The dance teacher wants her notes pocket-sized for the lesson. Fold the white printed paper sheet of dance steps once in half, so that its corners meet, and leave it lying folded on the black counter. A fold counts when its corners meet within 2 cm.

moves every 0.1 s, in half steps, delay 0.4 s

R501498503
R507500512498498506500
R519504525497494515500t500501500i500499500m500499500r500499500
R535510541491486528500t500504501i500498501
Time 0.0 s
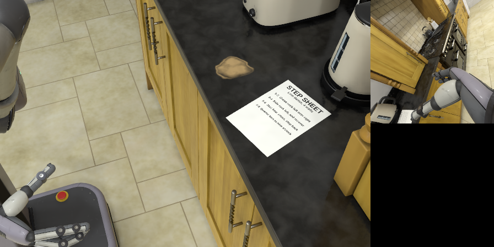C550 R452643334580507560553540425081t513490603i518589604m503590605r489590602e426605391

R553516554484480538500t500509502i500495501m500497500r500498500
R563520561475474541500t500500501i500499500m500499500r500499500
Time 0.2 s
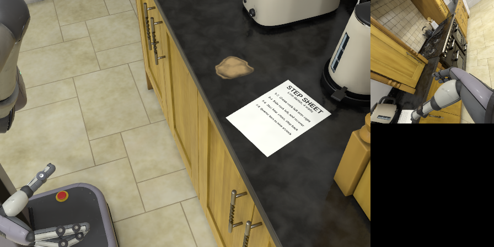C550 R452643334580507560553541425081t513490603i518589604m503590605r489590602e426605391

R568524567465468542500t500499500m500498500r500498500
R568524567457464536500i500502500r500499500
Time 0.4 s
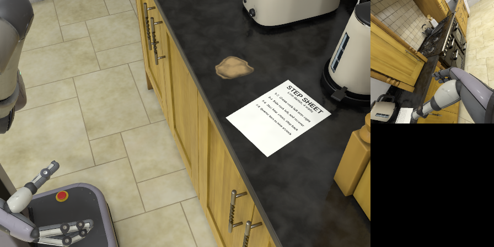C550 R454643336578512561552543426081t513490603i518588605m503589605r489589602e427605393

R568524567451460530500r500499500
R565524565448460520500i500499500
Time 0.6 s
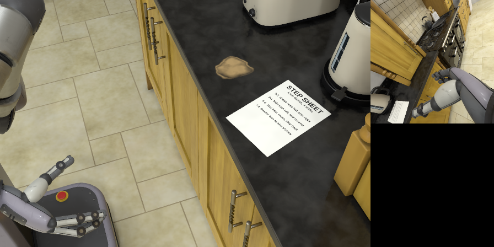C550 R458645341572524565552545427079t513495605i518585605m503588605r489588602e430606398

R562526566445458511500t500501500m500499500e524540576
R560526564445456504500i500499500r500499500e518540574
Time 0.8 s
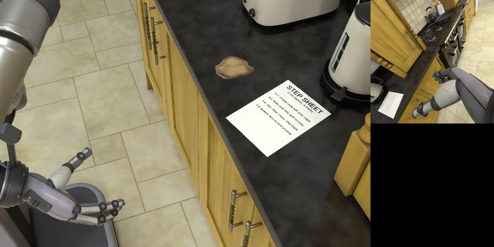C550 R464648346561540569553544427081t512493604i518586605m503587605r490587602e434609404

R559526566445454497500t500501500i500499500e513540571
R559526566446454491500m500499500r500499500e503536567
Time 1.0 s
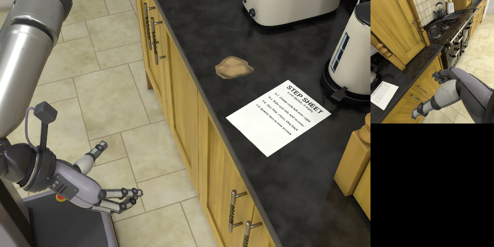C550 R470651352548555568558538428081t513492604i518587605m503587605r490587602e437612411

R558526565447454482500r500499500e498534564
R545522552459464482500m500499500e486514546
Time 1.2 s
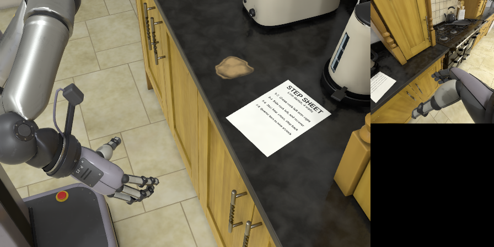C550 R475654357538567563566528431080t513493604i518586605m503586605r490587602e439615417

R525512531e469484520
R508504513491492496500e455458496
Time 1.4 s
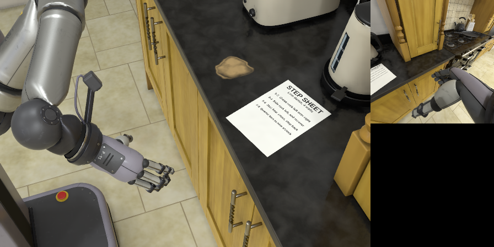C550 R480656363530577556576516437079t513494604i518585605m503586605r490586602e441618424

Re446446483
Re442444476
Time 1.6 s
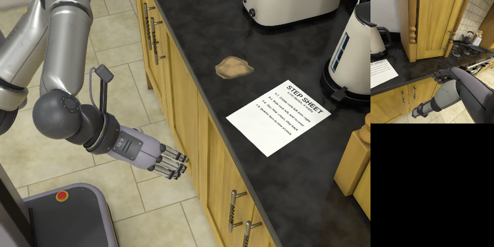C550 R485659368527584547585503447079t513494604i518584605m503585605r490585602e441621429

R501498506498498499500t500501500i500499500m500499500r500499500e441448473
R518508524486484488500e451462484
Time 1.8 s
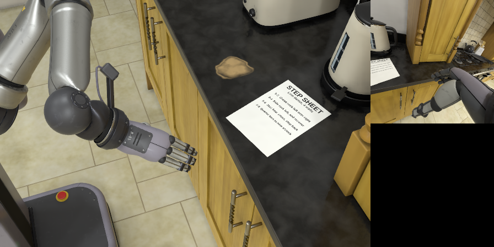C550 R487661370527586544588497452078t513494604i518584605m503585605r490585602e436619432

R539520546471468478500t500501500r500498500e465478496
R555530566463458468500t500501500i500499500m500498500e482492505
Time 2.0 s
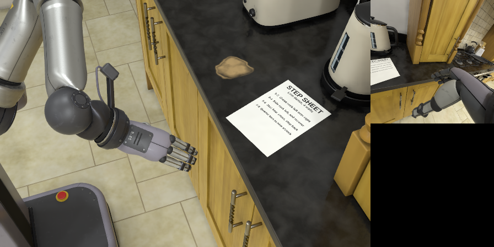C550 R487660370527586543588497452078t513494604i518584605m503585605r490585602e434617431

R562536573462454463500t500501500m500499500r500498500e489492495
R567540576465454459500t500506501i500496501m500498500e507500490
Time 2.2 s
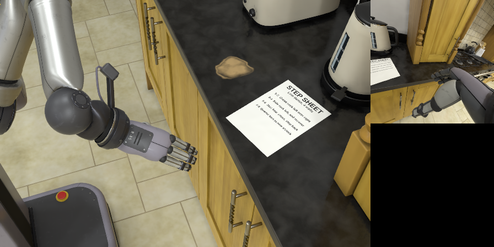C550 R488661370527586543588496453077t513494604i518584605m503585605r490585602e429612429

R570544578468454457500t500503500i500497500m500497500r500497500e527512492
R578550586471454454500t500504500i500497500m500498500e543516483
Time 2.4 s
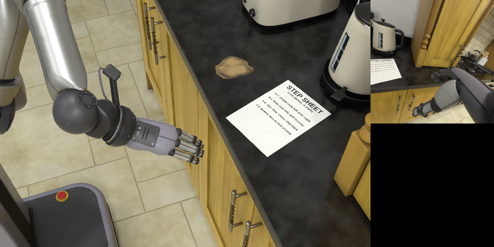C550 R492663374529588538592486464076t513495604i518583605m503584605r490584602e425609428

R585556593472454455500m500497500r500497500e556522477
R591560597475458459500t500503500i500499500r500498500e560526471
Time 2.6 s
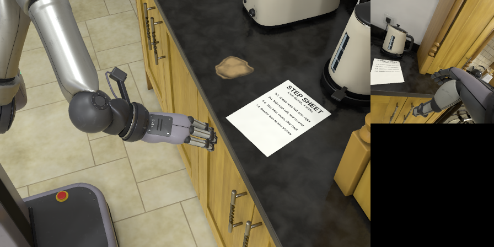C550 R499667382535588531593468484074t513497605i518582605m503583605r490583602e425609427

R595564599475462466500t500508500i500495500m500496500r500496500e568544485
R596566601474468478500t500501500i500499500m500499500e563552499
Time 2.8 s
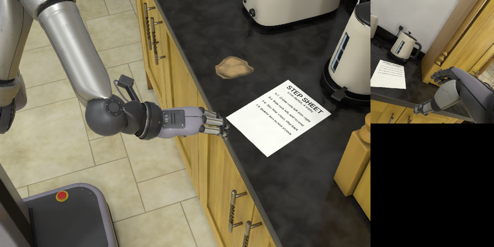C550 R504670387540587529591459496069t513499605i518580606m503581605r490581602e426610427

R595568602471474490500t500505500i500497500m500498500e555554508
R596570601467482509500t500498500i500499500m500498500
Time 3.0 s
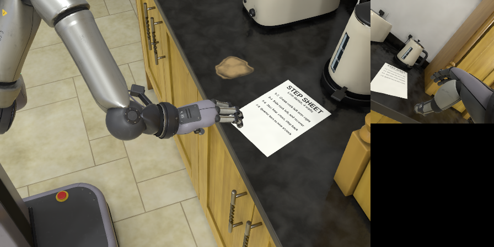C550 R514676397549582528582446516066t513501605i518579605m503580605r490579602e433612424

R593570596463488526500i500499500
R581564583461490544500
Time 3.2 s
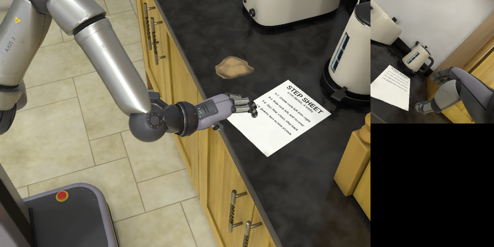C550 R521681404552581527577441525061t513504605i518576605m503578605r490578602e436614424

R568554567464492553500
R554540546471490555500
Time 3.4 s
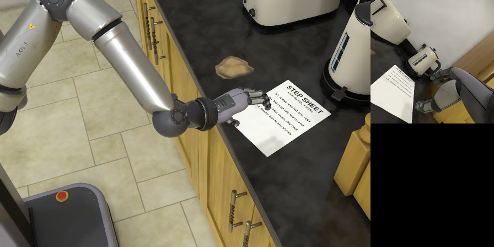C550 R529687412552582524573443536059t513505605i518576605m503578605r490576602e441619424

R542530528477490552500
R526524515484488542500
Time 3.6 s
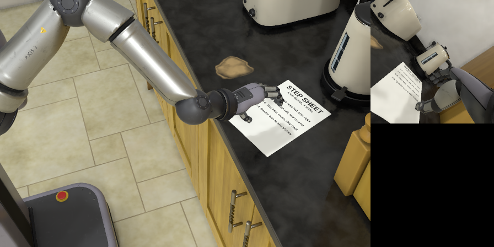C550 R537694420543589517577454545060t513504605i518575605m503576605r490576602e445624426

R514518507489490531500
R505510503495494518500
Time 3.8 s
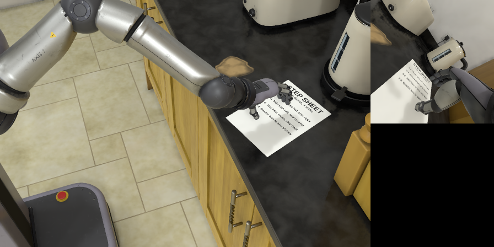C550 R542699426527596509581473551060t513503605i518575605m503576605r490576602e448629427

hold
hold
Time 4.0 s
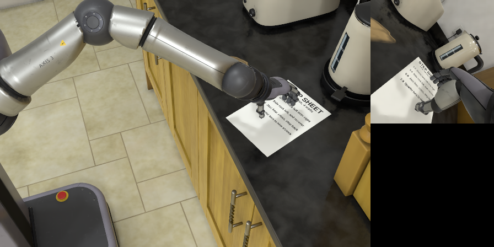C550 R546701428511599503582489556060t513503605i518575605m503576605r490576602e453636426

R499496502500500500500
hold
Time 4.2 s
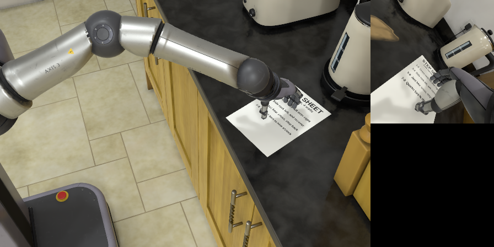C550 R547703428501600500581499559060t513503605i518575605m503576605r490576602e457643423

hold
R497498501
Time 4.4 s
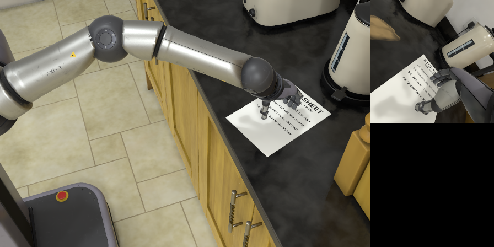C550 R547704428500600500581500559060t513503605i518575605m503576605r490576602e458644423

hold
hold
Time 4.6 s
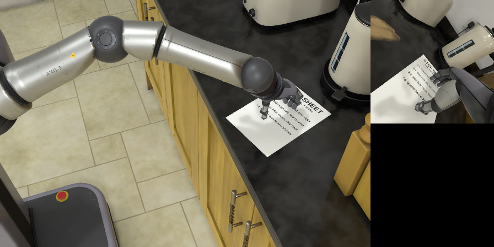C550 R547703428500600500581500559060t513503605i518575605m503576605r490576602e458644423

R496496502
R493496503
hold
R496496502
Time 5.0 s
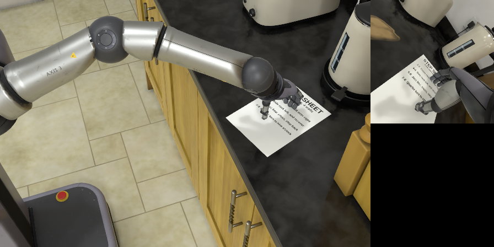C550 R547703428500600500581500559060t513503605i518575605m503576605r490576602e458644423

hold
hold
hold
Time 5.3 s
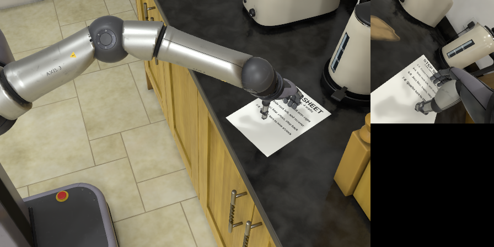C550 R547703428500600500581500559060t513503605i518575605m503576605r490576602e458644423

R499500502
R501502506
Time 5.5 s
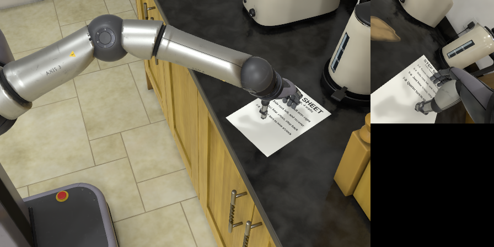C550 R546703429500600500581500559060t513503605i518575605m503576605r490576602e457643423

R503506507
R504508508
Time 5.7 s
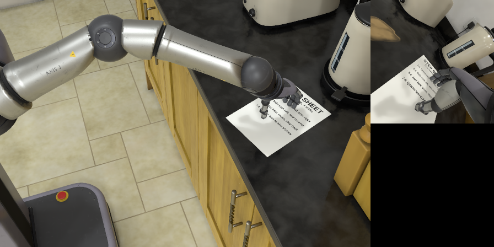C550 R547703428500600500581500559060t513503605i518575605m503576605r490576602e457644423

R504508508
R504508508
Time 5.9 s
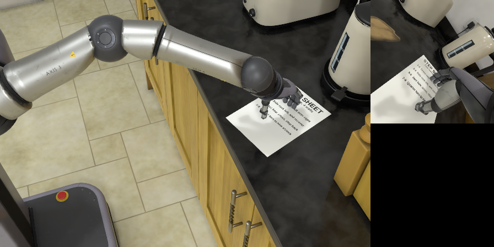C550 R547703429500600500581500559060t513503605i518575605m503576605r490576602e458644423

R504508508
R504508508
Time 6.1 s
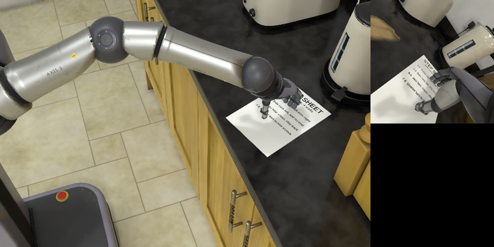C550 R547704429500600500581500559060t513503605i518575605m503576605r490576602e458644423

R504506508
R502508504
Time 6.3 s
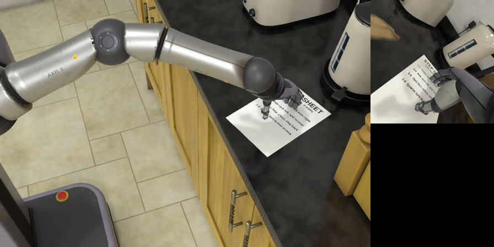C550 R548705430500600500581500559060t513503605i518575605m503576605r490576602e458646423

R501508503
R497510501
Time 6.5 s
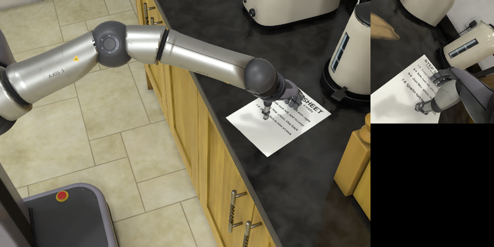C550 R548706430500600500581500559060t513503605i518575605m503576605r490576602e459647423

R497508501
R497508501
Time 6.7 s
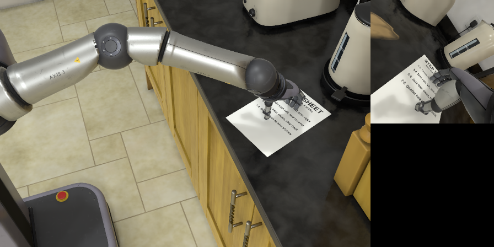C550 R549707431500600500581500559060t513503605i518575605m503576605r490576602e459648422

R497508501
R496510502
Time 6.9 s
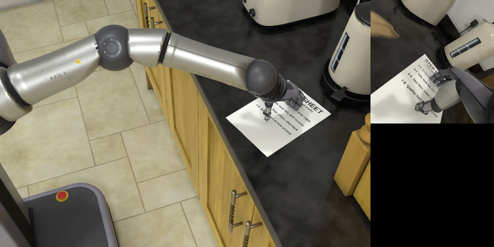C550 R549708431500600500581500559060t513503605i518575605m503576605r490576602e460649422

R496510502
R497498501
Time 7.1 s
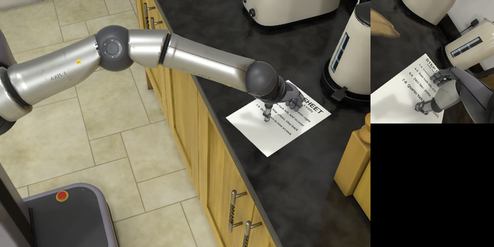C550 R549709431500600500581500559060t513503605i518575605m503576605r490576602e460649422

hold
hold
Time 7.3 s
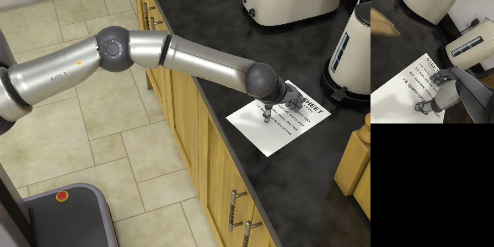C550 R549710431500600500581500559060t513503605i518575605m503576605r490576602e460649422

hold
hold
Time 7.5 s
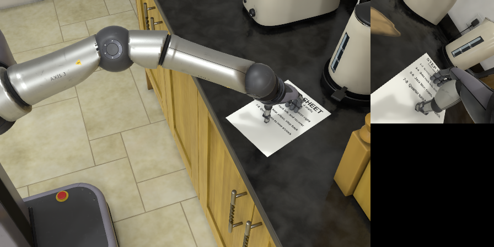C550 R549710431500600500581500559060t512503605i518575605m503576605r490576602e460649422

Rm500499501
hold
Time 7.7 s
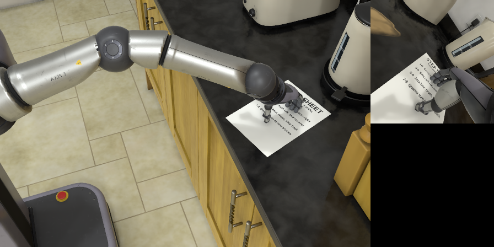C550 R549710431500600500581500559060t513503605i518575605m504576605r490576602e460649422

R499500502
R497506501t500502500i500498500m500497500r500498500
Rt500503500m500499500r500494500
R497506501t500508500i500495500m500498500
Rt500514500i500493500m500495500r500495500
Rt501515499i500492500m500494499r500497500
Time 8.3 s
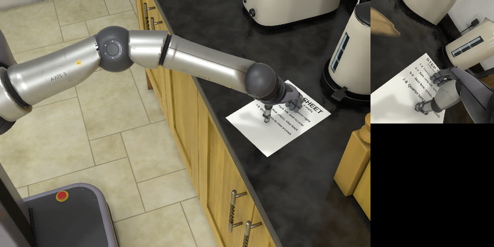C550 R549709431500600500581500559060t513503605i518575605m504575606r490576602e460649422

Rt501511499m500494500r500496500
Ri500496500m500495500r500494500
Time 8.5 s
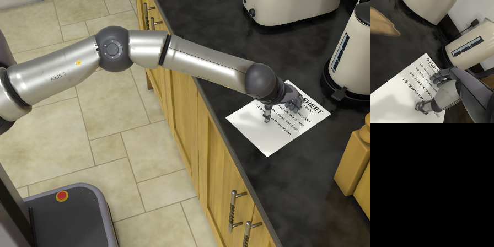C550 R549710431501600500581499559058t513504605i517574605m504576605r490573602e460649422

Rt500503500i500496500m500495500r500493500
Rt499500500r500494500
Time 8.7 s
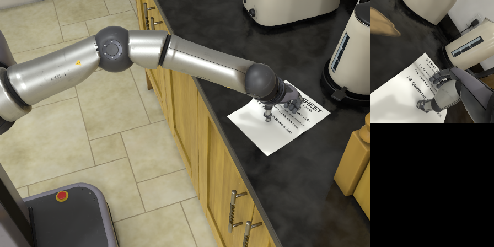C550 R549710431500600500581500559049t512510605i517569605m504573605r490570602e460649422

Rm500496500r500495500
hold
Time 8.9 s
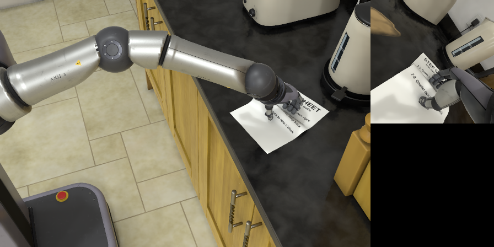C550 R549710431500600500581500559039t513517604i517567605m504570605r490568602e460650422

R497500501t500503500i500495500m500497500r500498500
R497490501t501508499i500492499m500496500r500498500
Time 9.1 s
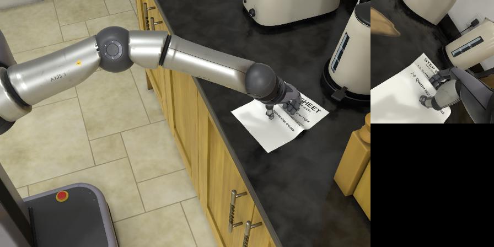C550 R549710431501600500581499559036t513518604i517565605m504566605r490563602e460650422

R497482501t501512497i500490498m500495499
R497476501t501511497i500491498m500495499r500497500
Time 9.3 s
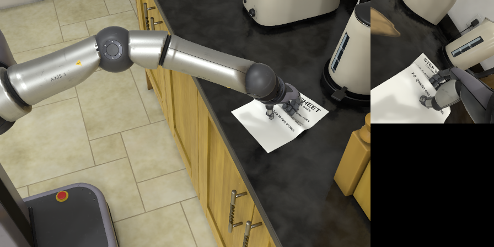C550 R549710431501600500581499559035t513518604i517565605m504565605r490561602e460650422

R496474502t500509498i500494499m500495499r500496500
R496474502i500496500
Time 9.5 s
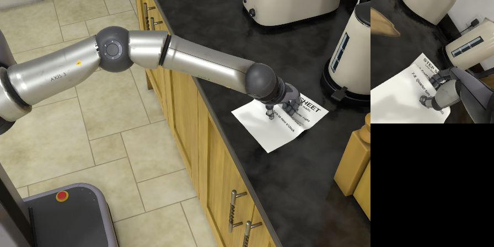C550 R549710431500600500581499559032t513519604i517564605m504563605r490559602e460649422

R497474501i500497500m500497500r500497500
R499474502t500503500i500497500m500497500r500497500
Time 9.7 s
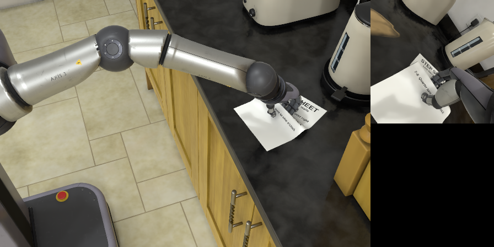C550 R549708431500600500581500559020t514526602i517557604m504560604r490558602e460649422

R497472501t500503499i500497499m500497500r500497500
R497468501t500504500i500497500m500497500r500497500
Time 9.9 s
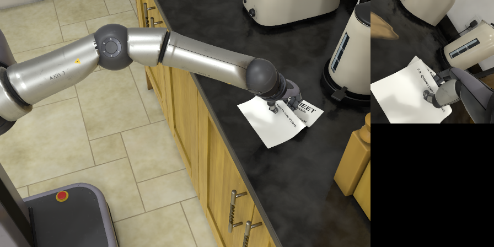C550 R549706431500600500581500559011t514531601i517553604m504557604r490555602e459647422

R497464501501500498500i500497500m500497500r500497500
R497464501504500493500t500503500i500497500
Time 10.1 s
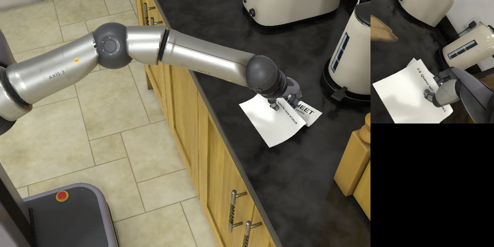C550 R549704431500600500581500559009t514532601i517552604m504556604r490554602e459647422

R496464499509500487500t500503499i500497499m500497500r500497500
R493466500512500482500t500504499i500497499m500497500r500497500
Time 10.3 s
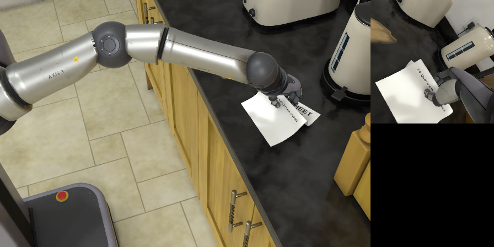C550 R549701431500600500581500559004t514534601i517550603m504553604r490552602e459646422

R489468498517500478500i500496499
R488468497519500475500m500498500r500498500e476450496
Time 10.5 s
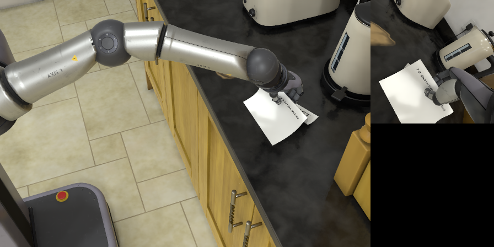C550 R549699431500600500581499559002t514536601i517548604m504552604r490551602e459645421

R487472494522500471500t500504499m500498500r500498500e477450487
R487478494520500470500i500495499e479454481
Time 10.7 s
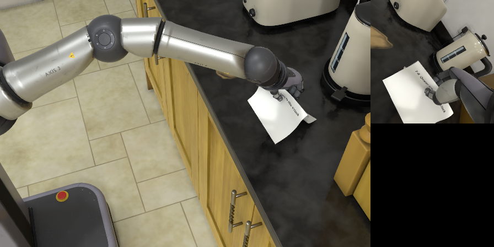C550 R549696431505600504581494559000t514536601i517548604m504550604r490549602e458642422

R487486494517500475500t500505498r500498500e486464478
R491492496510500485500t500506498i500494498m500498499
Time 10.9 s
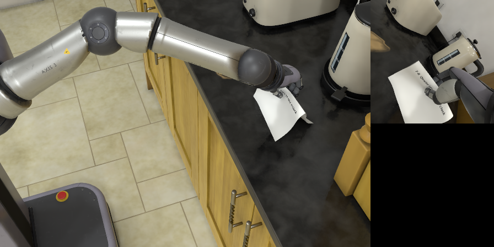C550 R549693431512599509580485558000t514537602i518548604m504549604r490548602e456638422

R496496499t500505498i499495498r500498500
Rt500504499i499495499m500499500
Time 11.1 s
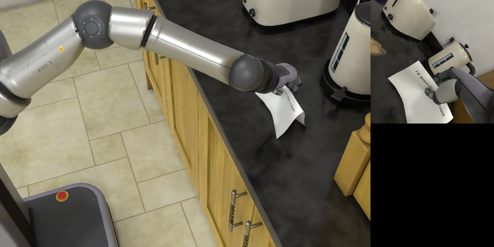C550 R548691430520597515578475557000t514537602i518548604m504548604r490547602e453633421

Rt500503499i499496499
Rt500502499
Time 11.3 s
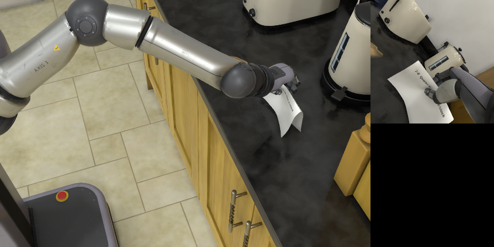C550 R547690430527594520576466555000t513536602i518547604m504548604r490546602e452630419

Rt500502500i500497499r500499500
Rt500499500i500498499
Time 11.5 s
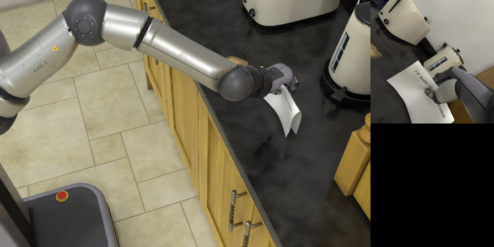C550 R547690430529593521575464555000t513537602i518548604m504547604r490545602e452629418

Rt500498501i500499500m500501501
Rt500497501
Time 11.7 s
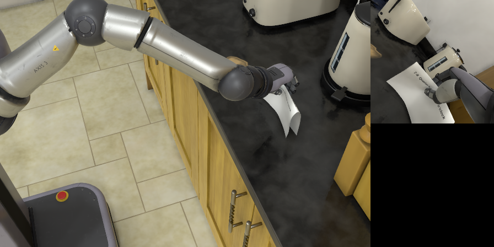C550 R548690430529593521575464555000t513536602i517547605m504547604r490544602e452629418

R496500499502500497500i500500501
R491506496509500487500t500498501
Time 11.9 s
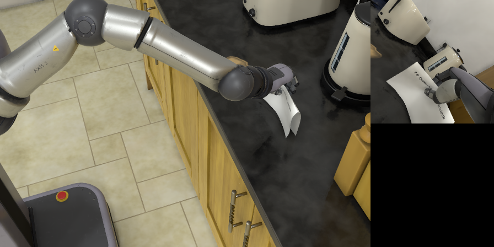C550 R548690430529593521576464555000t513536603i517547605m504547604r490544602e452629418

R486512493518500476500r500499500
R479522488523500470500
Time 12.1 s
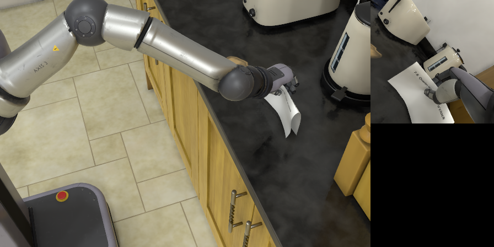C550 R548690430529593521576464555001t513534603i517547605m504548605r490543602e452629418

R476528486523500470500m500499500
R474536485522500471500
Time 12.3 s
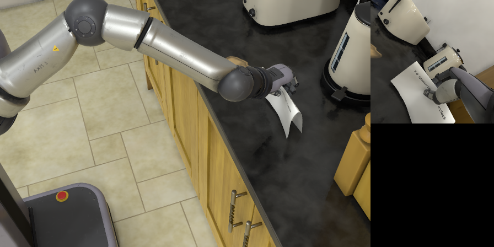C550 R547690429530593522575463555002t513533603i517547605m504548605r490543602e452629418

R472540484517500475500r500499500
R473544482514500478500
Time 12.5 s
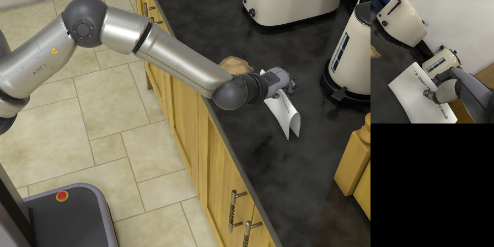C550 R546691429537589527572454552003t513532604i517547606m504548605r490543602e451628416

R475544483511500483500
R478542486508500488500
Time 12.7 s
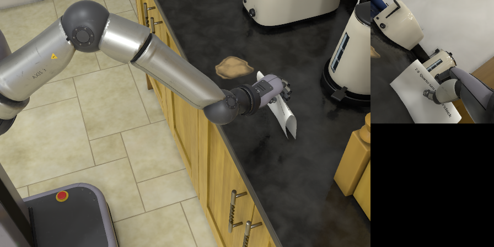C550 R545694428545583533567444549003t513532604i517547606m504548605r490543602e452627412

R483538489504500493500
R487532494
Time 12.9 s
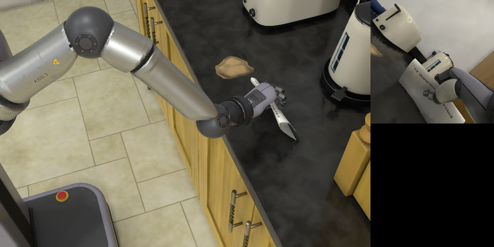C550 R543698426551578537563437546003t513532604i517547606m504547605r490542602e453629410

R492524497499500502500
R493512500492500512500t500499500i500501500m500501500r499503500
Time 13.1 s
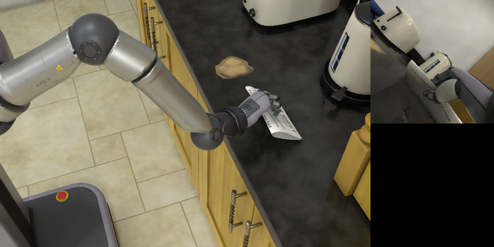C550 R541701425555574540560433543003t513532604i517547606m504547605r490542602e455631408

R494502501484500521500t500495500i500505500m500505500r500507500
R494496501478498529500t500493500i500507500m500507500r500511500
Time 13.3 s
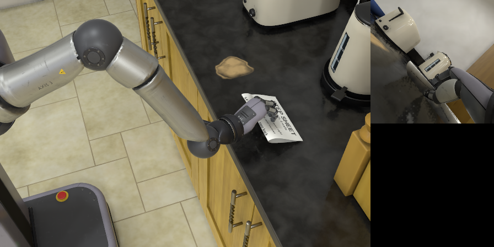C550 R540705424556572541559431543003t513532604i517547606m504547605r490542602e456633406

R496494499475500534500r500510500
R496494499474500535500t500494500i500506500m500506500r500509500
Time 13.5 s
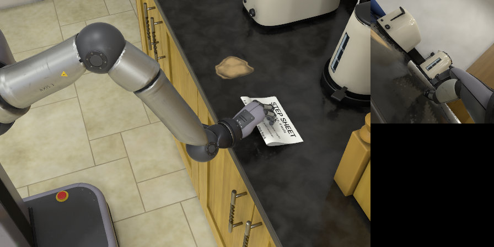C550 R539707423555573540559432543003t513532604i517547606m504547605r490542602e457635406

R497494498471500536500t500495500i500505500m500505500r500507500
R497496498471500536500t500494500i500506500m500505500r500506500
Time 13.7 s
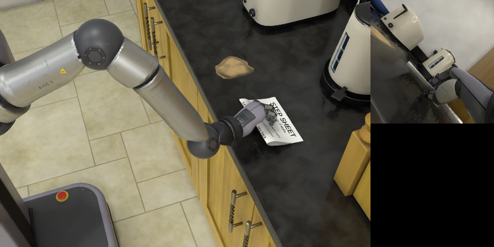C550 R539708423550578537564438546008t513529604i517549605m504550605r489546602e456633407

R497496498471500536500t500495500i500505500m500504500r500505500
R497498498473502537500t500495500i500505500m500505500r500505500
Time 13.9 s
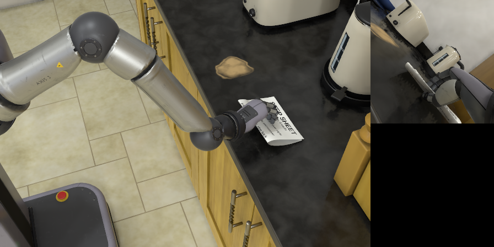C550 R538708423541586531569449551015t513526604i517553605m504554605r490553602e455631409

R497500501473502537500t500495500i500504500m500505500r500505500
R497500501471502536500t500495500i500504500m500505500r500504500
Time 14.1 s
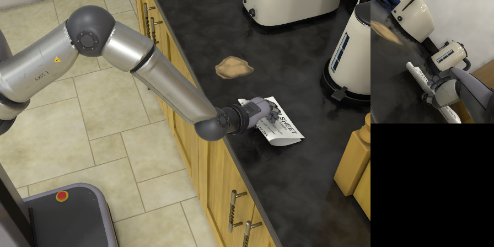C550 R537708423529593522575464556023t513522604i517557605m504558605r490558602e453629413

R498500503471500536500t500495500i500505500m500505500r500504500
R498498503473500537500r500503500
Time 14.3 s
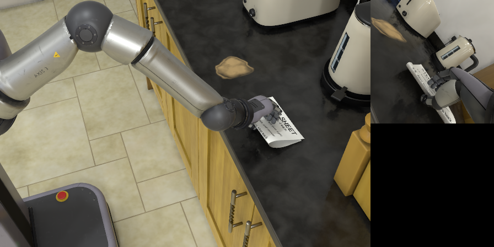C550 R537708422521597516578474557028t512519604i517560605m504559605r489560602e453629414

R501496503473500537500
R502492504473502537500
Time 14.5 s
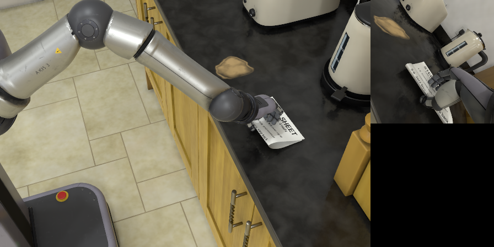C550 R537708422510599508580488559034t512517604i517562605m504563605r489563602e453630418

R502492504475502534500
R499494504483502522500
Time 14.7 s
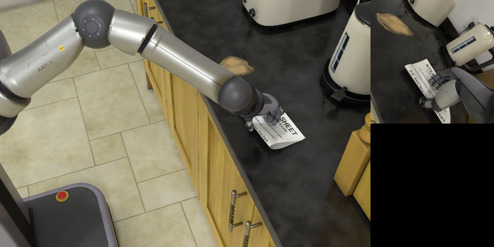C550 R536708421499600499581501559039t512514604i517565605m504566605r489565602e453633422

hold
hold
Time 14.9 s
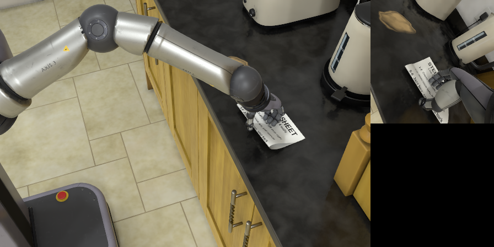C550 R536708421485598489579519558042t512513604i517567605m504567605r489567602e456640424

hold
hold
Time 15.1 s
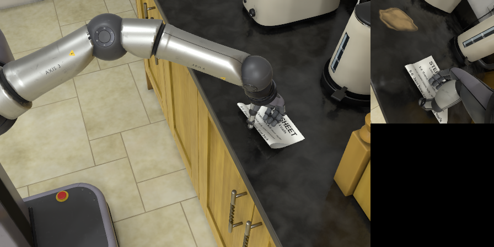C550 R536707422477596484578528557042t512513604i517567605m504567605r489567602e457643424

R496498499t500496500i500503500m500503500r500503500
R494498498i500504500m500504500r500504500
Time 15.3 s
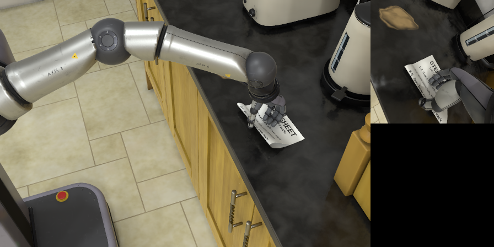C550 R536707421475595482577531556042t512513604i517567605m504567605r489567602e458645423

R492496497t500494500i500505500m500505500r500506500
R492496497
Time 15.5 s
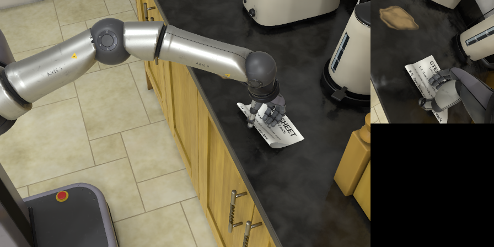C550 R536707422475595482577531556042t512513604i517567605m504567605r489567602e458645423

R492496497
hold
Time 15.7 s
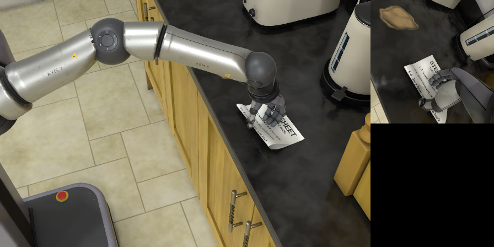C550 R536707421475595482577531556045t512511604i517568605m503568605r489568602e458645423

R497496501
hold
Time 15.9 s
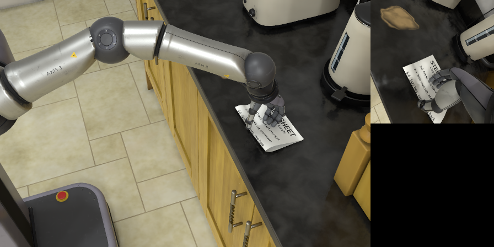C550 R536707421475595482577531556051t512508604i517571605m503571605r489571602e458645423

hold
R501496503498500503500t500503500i500498500m500498500r500497500
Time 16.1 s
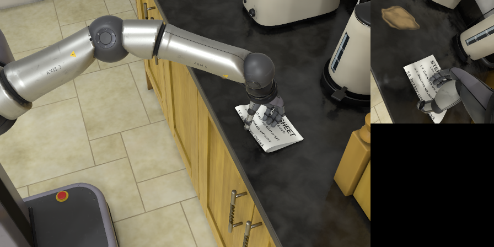C550 R535707421475595482577531556053t512506604i517572605m503572605r489573602e458644424

R504494505494500506500t501506500m500499500r500494500
R506494506492500509500t500505500i500497500m500497500r500497500
R506498509493500510500t500503500i500499500m500499500r500495500
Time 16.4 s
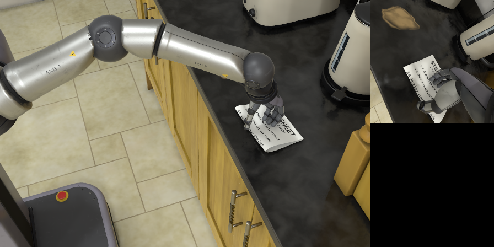C550 R535707421475595482577531556053t512506604i517572605m503572605r489573602e458644423

R506498509493500510500t500507500i500496500m500497500r500496500
R506500506494500508500t500505500i500495500m500495500r500495500
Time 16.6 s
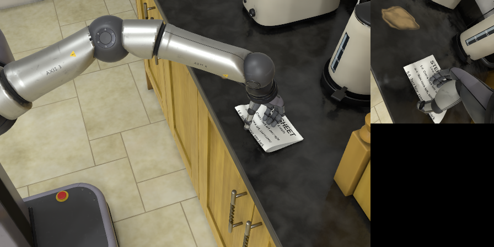C550 R535707421475595482577531556053t512507604i517572605m503572605r489573602e458644423

R506500506494500506500r500496500
R504500505497500505500t500503500i500495500m500495500r500495500
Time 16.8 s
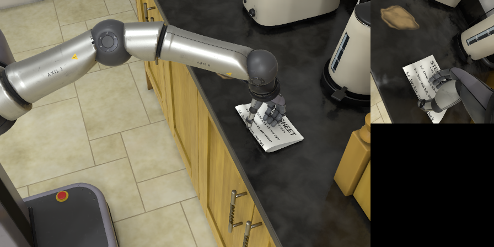C550 R536706421472594480576534555048t513510604i517570605m503571605r489569602e459647422

R503500507501500498500i500495500m500495500r500495500
R501502503506500492500t500500501i500499500m500499500
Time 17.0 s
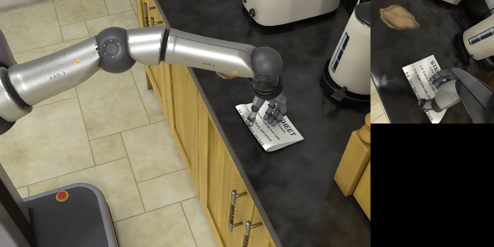C550 R537706422469592478575538554045t513512604i517569605m503570605r489566602e460650420

R496500502513500480500t500505500i500497500m500499500r500497500
R489500498519498475500t500501500e465430549
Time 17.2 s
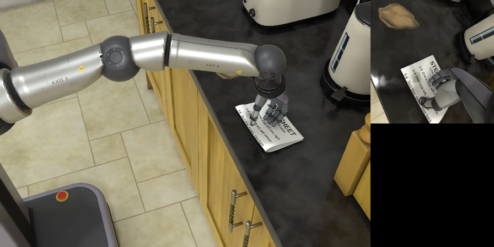C550 R537706422467591476574541554038t513516604i517565605m504566605r489564602e462653418

R486502496524500468500t500505499i500495499m500497500r500497500
R488504492523500465500t500499500i501500500m500498500r500503500
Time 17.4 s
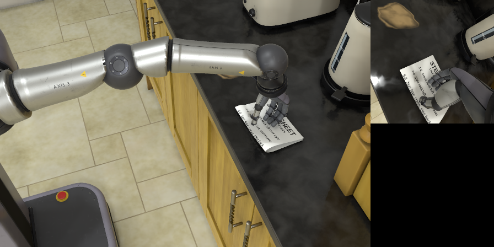C550 R538707422467591476574541554033t513517604i517562605m504563605r489560602e462654417

R491506492523500465500i500501500
R493506493522500467500
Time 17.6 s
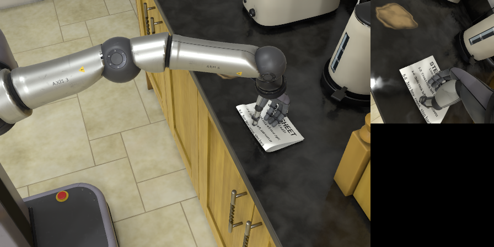C550 R538707423473594480576534555031t513519605i517561606m504563605r489559602e459648422

R493508496521500473500i500501500
R495510497516500479500
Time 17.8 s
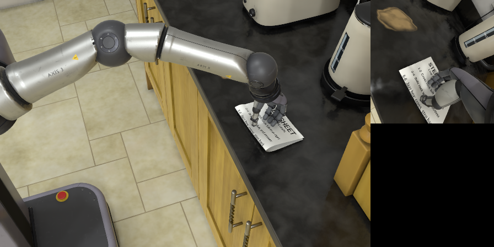C550 R538707423479597486578525557029t513520604i517559605m504562605r489558602e458645423

R496510499509500487500
R496508499506500492500
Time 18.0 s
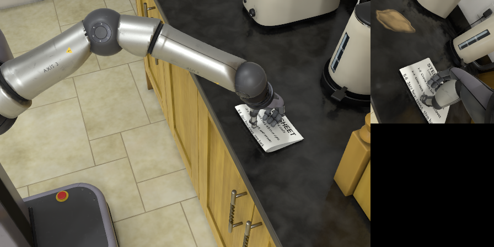C550 R537708422490599493580512559028t513519604i518560605m504561605r489560602e455639424

R497510501
Rt500499500
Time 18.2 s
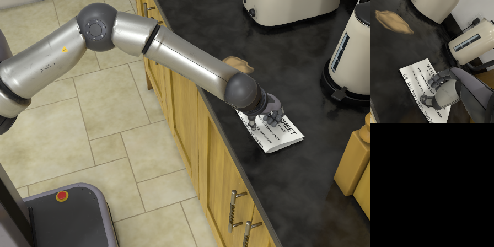C550 R537709422499600499581501559029t513519604i517560605m504561605r489561602e454635422

hold
Rt500498501
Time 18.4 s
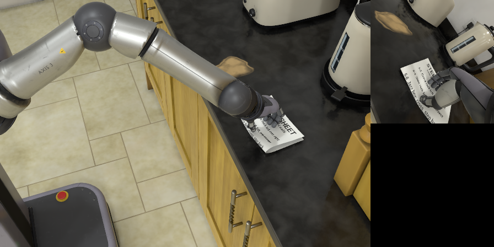C550 R537709421505600503581494559029t513519604i518560605m504561605r489561602e454633419

hold
R499506502
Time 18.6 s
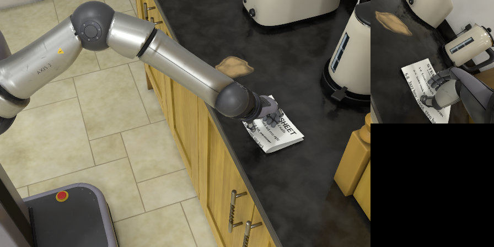C550 R537709421506600504580493559029t512519604i518561605m504561605r489561602e454633419

R499480502t500497501
R498452496499502502500e485482512
R485438468497510505500
R468446440493520510500t500500499
R467472423490526515500t500501499
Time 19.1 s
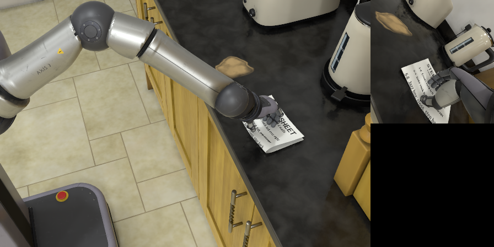C550 R537709421506600504580493559029t512519604i518561605m504561605r489561602e454633419

R481498427488528521500
R495524453486522524500
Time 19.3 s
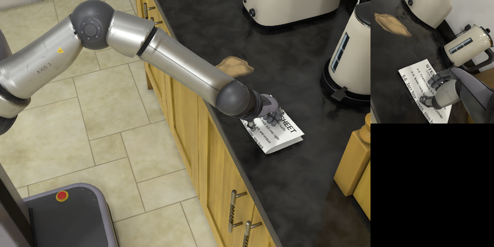C550 R537707421505600504581493559031t512517605i518561605m504561605r489561602e453631419

R502544479486514524500
R501546498491506518500
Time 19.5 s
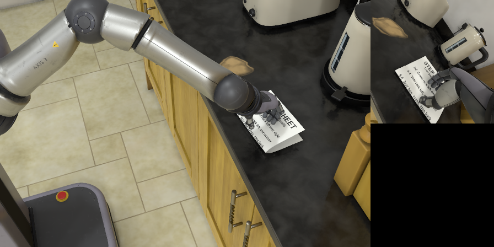C550 R535702417503600502584496555032t512517605i518561605m504561605r489561602e451628420

R499540502
R497524501
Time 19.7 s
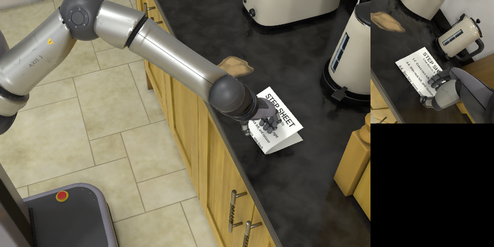C550 R532701408496600498589505546031t512518604i518561605m504561605r489561602e451629421

R497508501
R497482501e494498508
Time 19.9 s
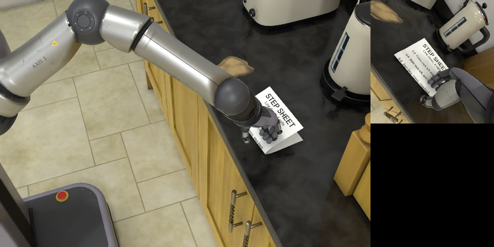C550 R533705407488599495590513542030t512518604i518561605m504561605r489561602e453633421

R497458505
R488444526499500497500
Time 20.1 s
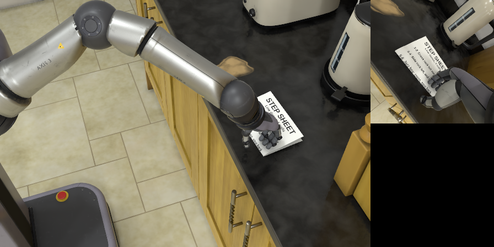C550 R533708407486599494590516542030t512518604i518561605m504561605r489561602e454634421

R475446548501500496500
R458466580
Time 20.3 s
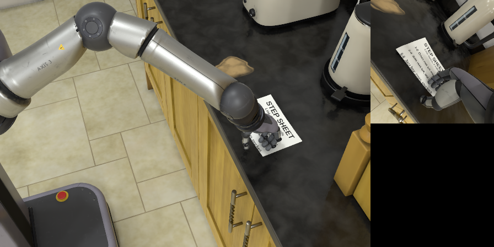C550 R532709407486599494590515542030t512518604i518560605m504561605r489561602e454635421

R449482598e447464554
R452500598499500502500e453468541
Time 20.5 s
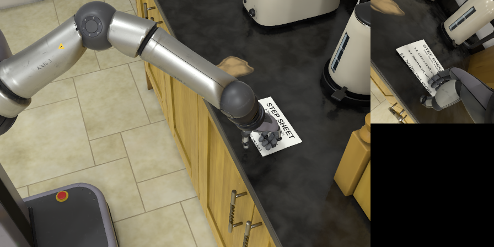C550 R533705407486599494590516541030t512518604i518561605m504561605r489561602e452633423

R459514579498500503500e467474521
R474530550e488486499
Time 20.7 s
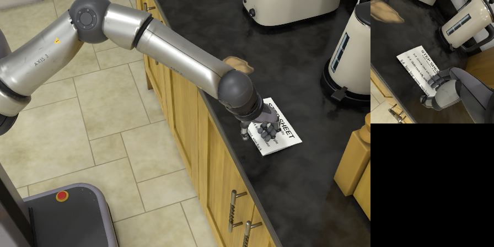C550 R530701412487599494590514542030t512518604i518561605m504561605r489561602e449630427

R486542524e506496484
R496544507e515500474
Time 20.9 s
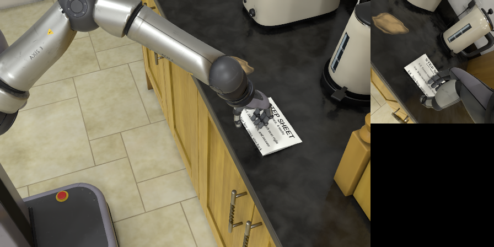C550 R526700421487599494590514542030t512518604i518561605m504561605r489561602e444626432

R499540502e517504478
R499526502
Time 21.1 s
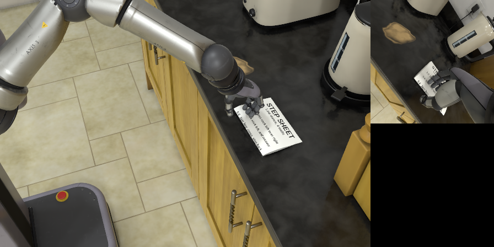C550 R523701426487599493590515541030t512518604i518561605m504561605r489561602e443625432

hold
hold
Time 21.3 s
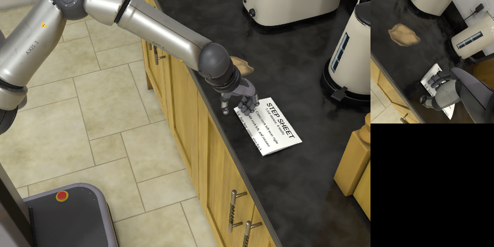C550 R522704429486599493590516541030t512518604i518561605m504561605r489561602e443625431

hold
R497502501
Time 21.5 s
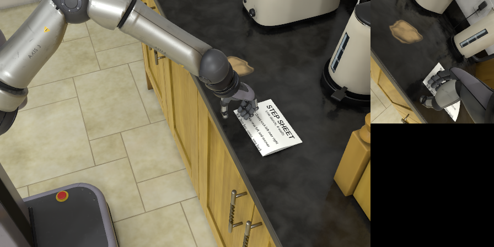C550 R522708429486599493590516541030t512518604i518561605m504561605r489561602e444625429

R497482501500500500500
R496458499502500497500t500497501i500505501m500504501r500503500
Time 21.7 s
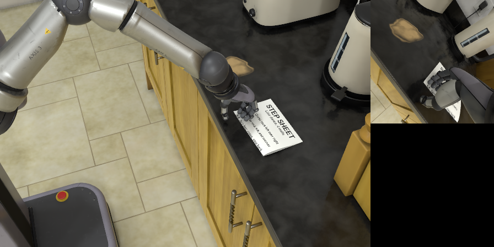C550 R522709429487599493590515541030t512518604i518560605m504560605r489561602e445625429

R492436494507500486500t500497500m500503500
R483428489512500474500t500496500i500505500m500504500r500504500
R476430479516500465500t500497500m500503500r500503500e449424425
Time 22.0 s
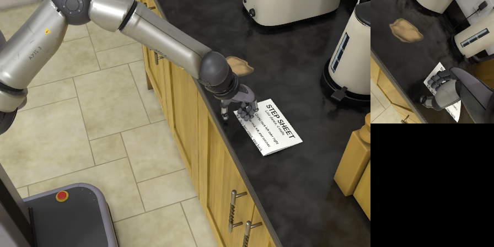C550 R522709429487599493590515541030t512518604i518559605m504560605r489561602e444625429

R471436471518500462500t500497500m500503500r500503500
R471448468516500465500t500496500i500503500m500504500r500504500
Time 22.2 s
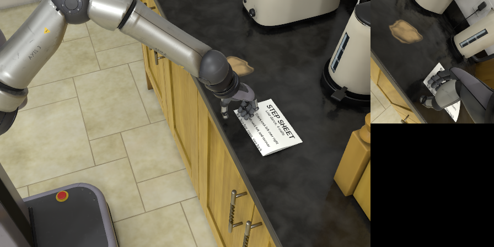C550 R522707429487599494590514541032t512517604i518561605m504561605r489562602e443624428

R471460471514500471500i500503500e465462344
R471470476511500476500e468478382
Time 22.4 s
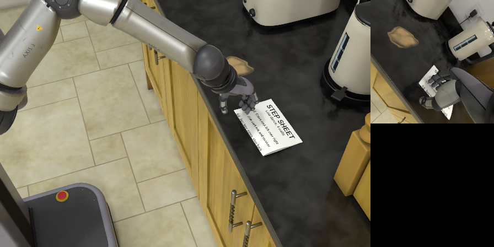C550 R521701428494600497591507542037t512515604i518564606m503564605r489564602e440618425

R469476474512498474500t501496500i500504500m500504500r500504500e466480458
R467476466514498468500e464478522
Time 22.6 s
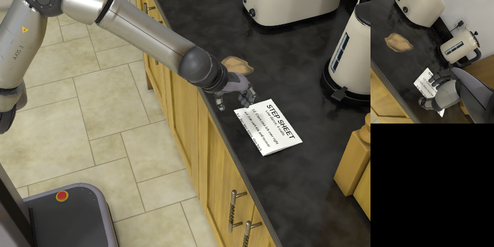C550 R520695426506600502591494542040t512513605i518566605m503565605r489566602e435612417

R467476459516500462500t500494500i500505500m500505500r500505500e469484547
R470478456515502460500t500496500e482492545
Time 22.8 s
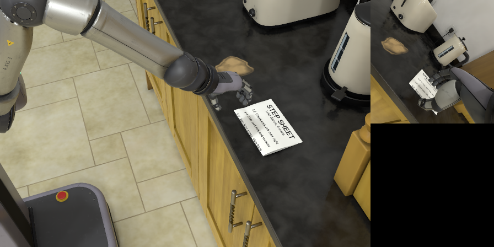C550 R518691423515599507590483541044t512511604i518568605m503568605r489568602e432607403

R476484460514502464500t500496500i500504500m500504500r500504500e496500535
R483490472513502470500e508504524
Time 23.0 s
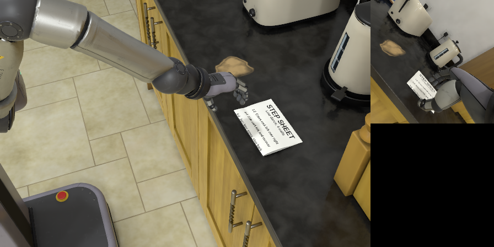C550 R515689421522597511588476540047t512510604i518569605m503569605r489570602e429606396

R489496483509500479500e512506515
R493500493505500489500
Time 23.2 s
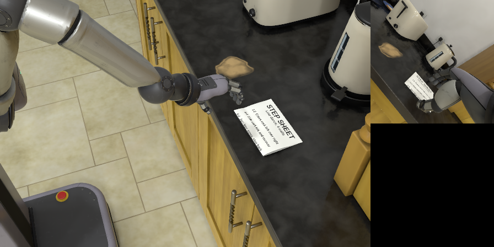C550 R513687418532593516585465539052t513507604i518572606m503572605r489572602e426604401

hold
hold
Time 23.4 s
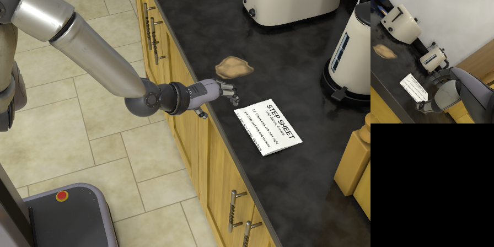C550 R510685414543588520580453537057t513505605i518574606m503574605r489575602e425603404

hold
hold
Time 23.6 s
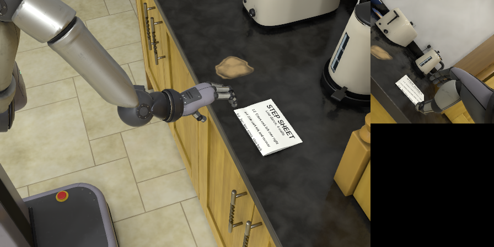C550 R510684412550584523576445535060t513503605i518576606m503576605r489576602e426604406

hold
R499498504
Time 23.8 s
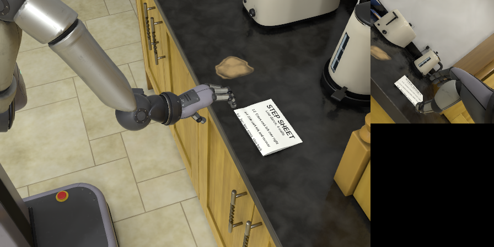C550 R509684412551583523575444535060t513503605i518576606m503576605r489576602e426604406

hold
R501500503
R501500503
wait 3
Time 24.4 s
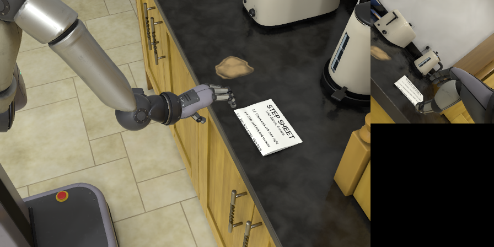C550 R509685412551583523576444535060t513503605i518576606m503576605r489576602e426604406

hold
hold
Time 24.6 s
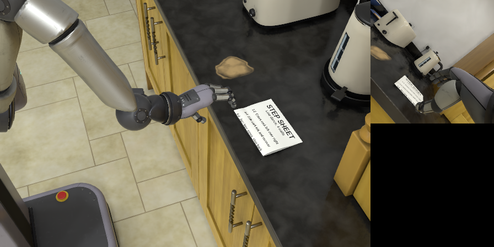C550 R510685412551583523576444535060t513503605i518576606m503576605r489576602e427604406

hold
hold
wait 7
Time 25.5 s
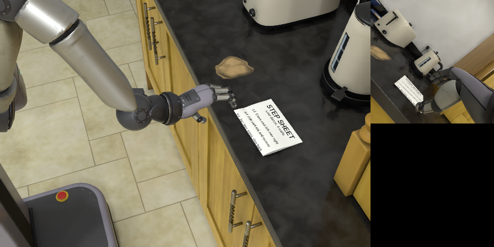C550 R510685412551583523576444535060t513503605i518576606m503576605r489576602e427604406

hold
hold
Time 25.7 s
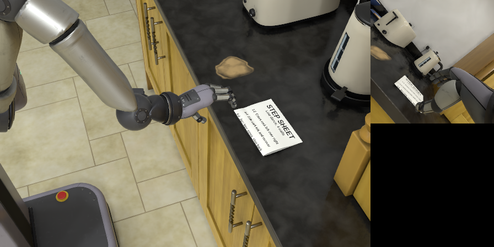C550 R510685412551583523576444535060t513503605i518576606m503576605r489576602e427604406

hold
hold
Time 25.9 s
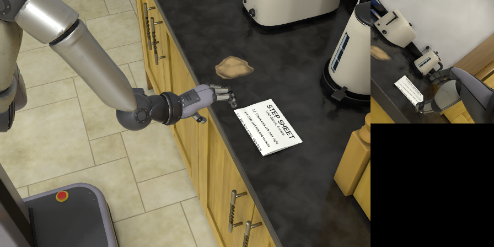C550 R510685412551583523576444535060t513503605i518576606m503576605r489576602e427604406

done
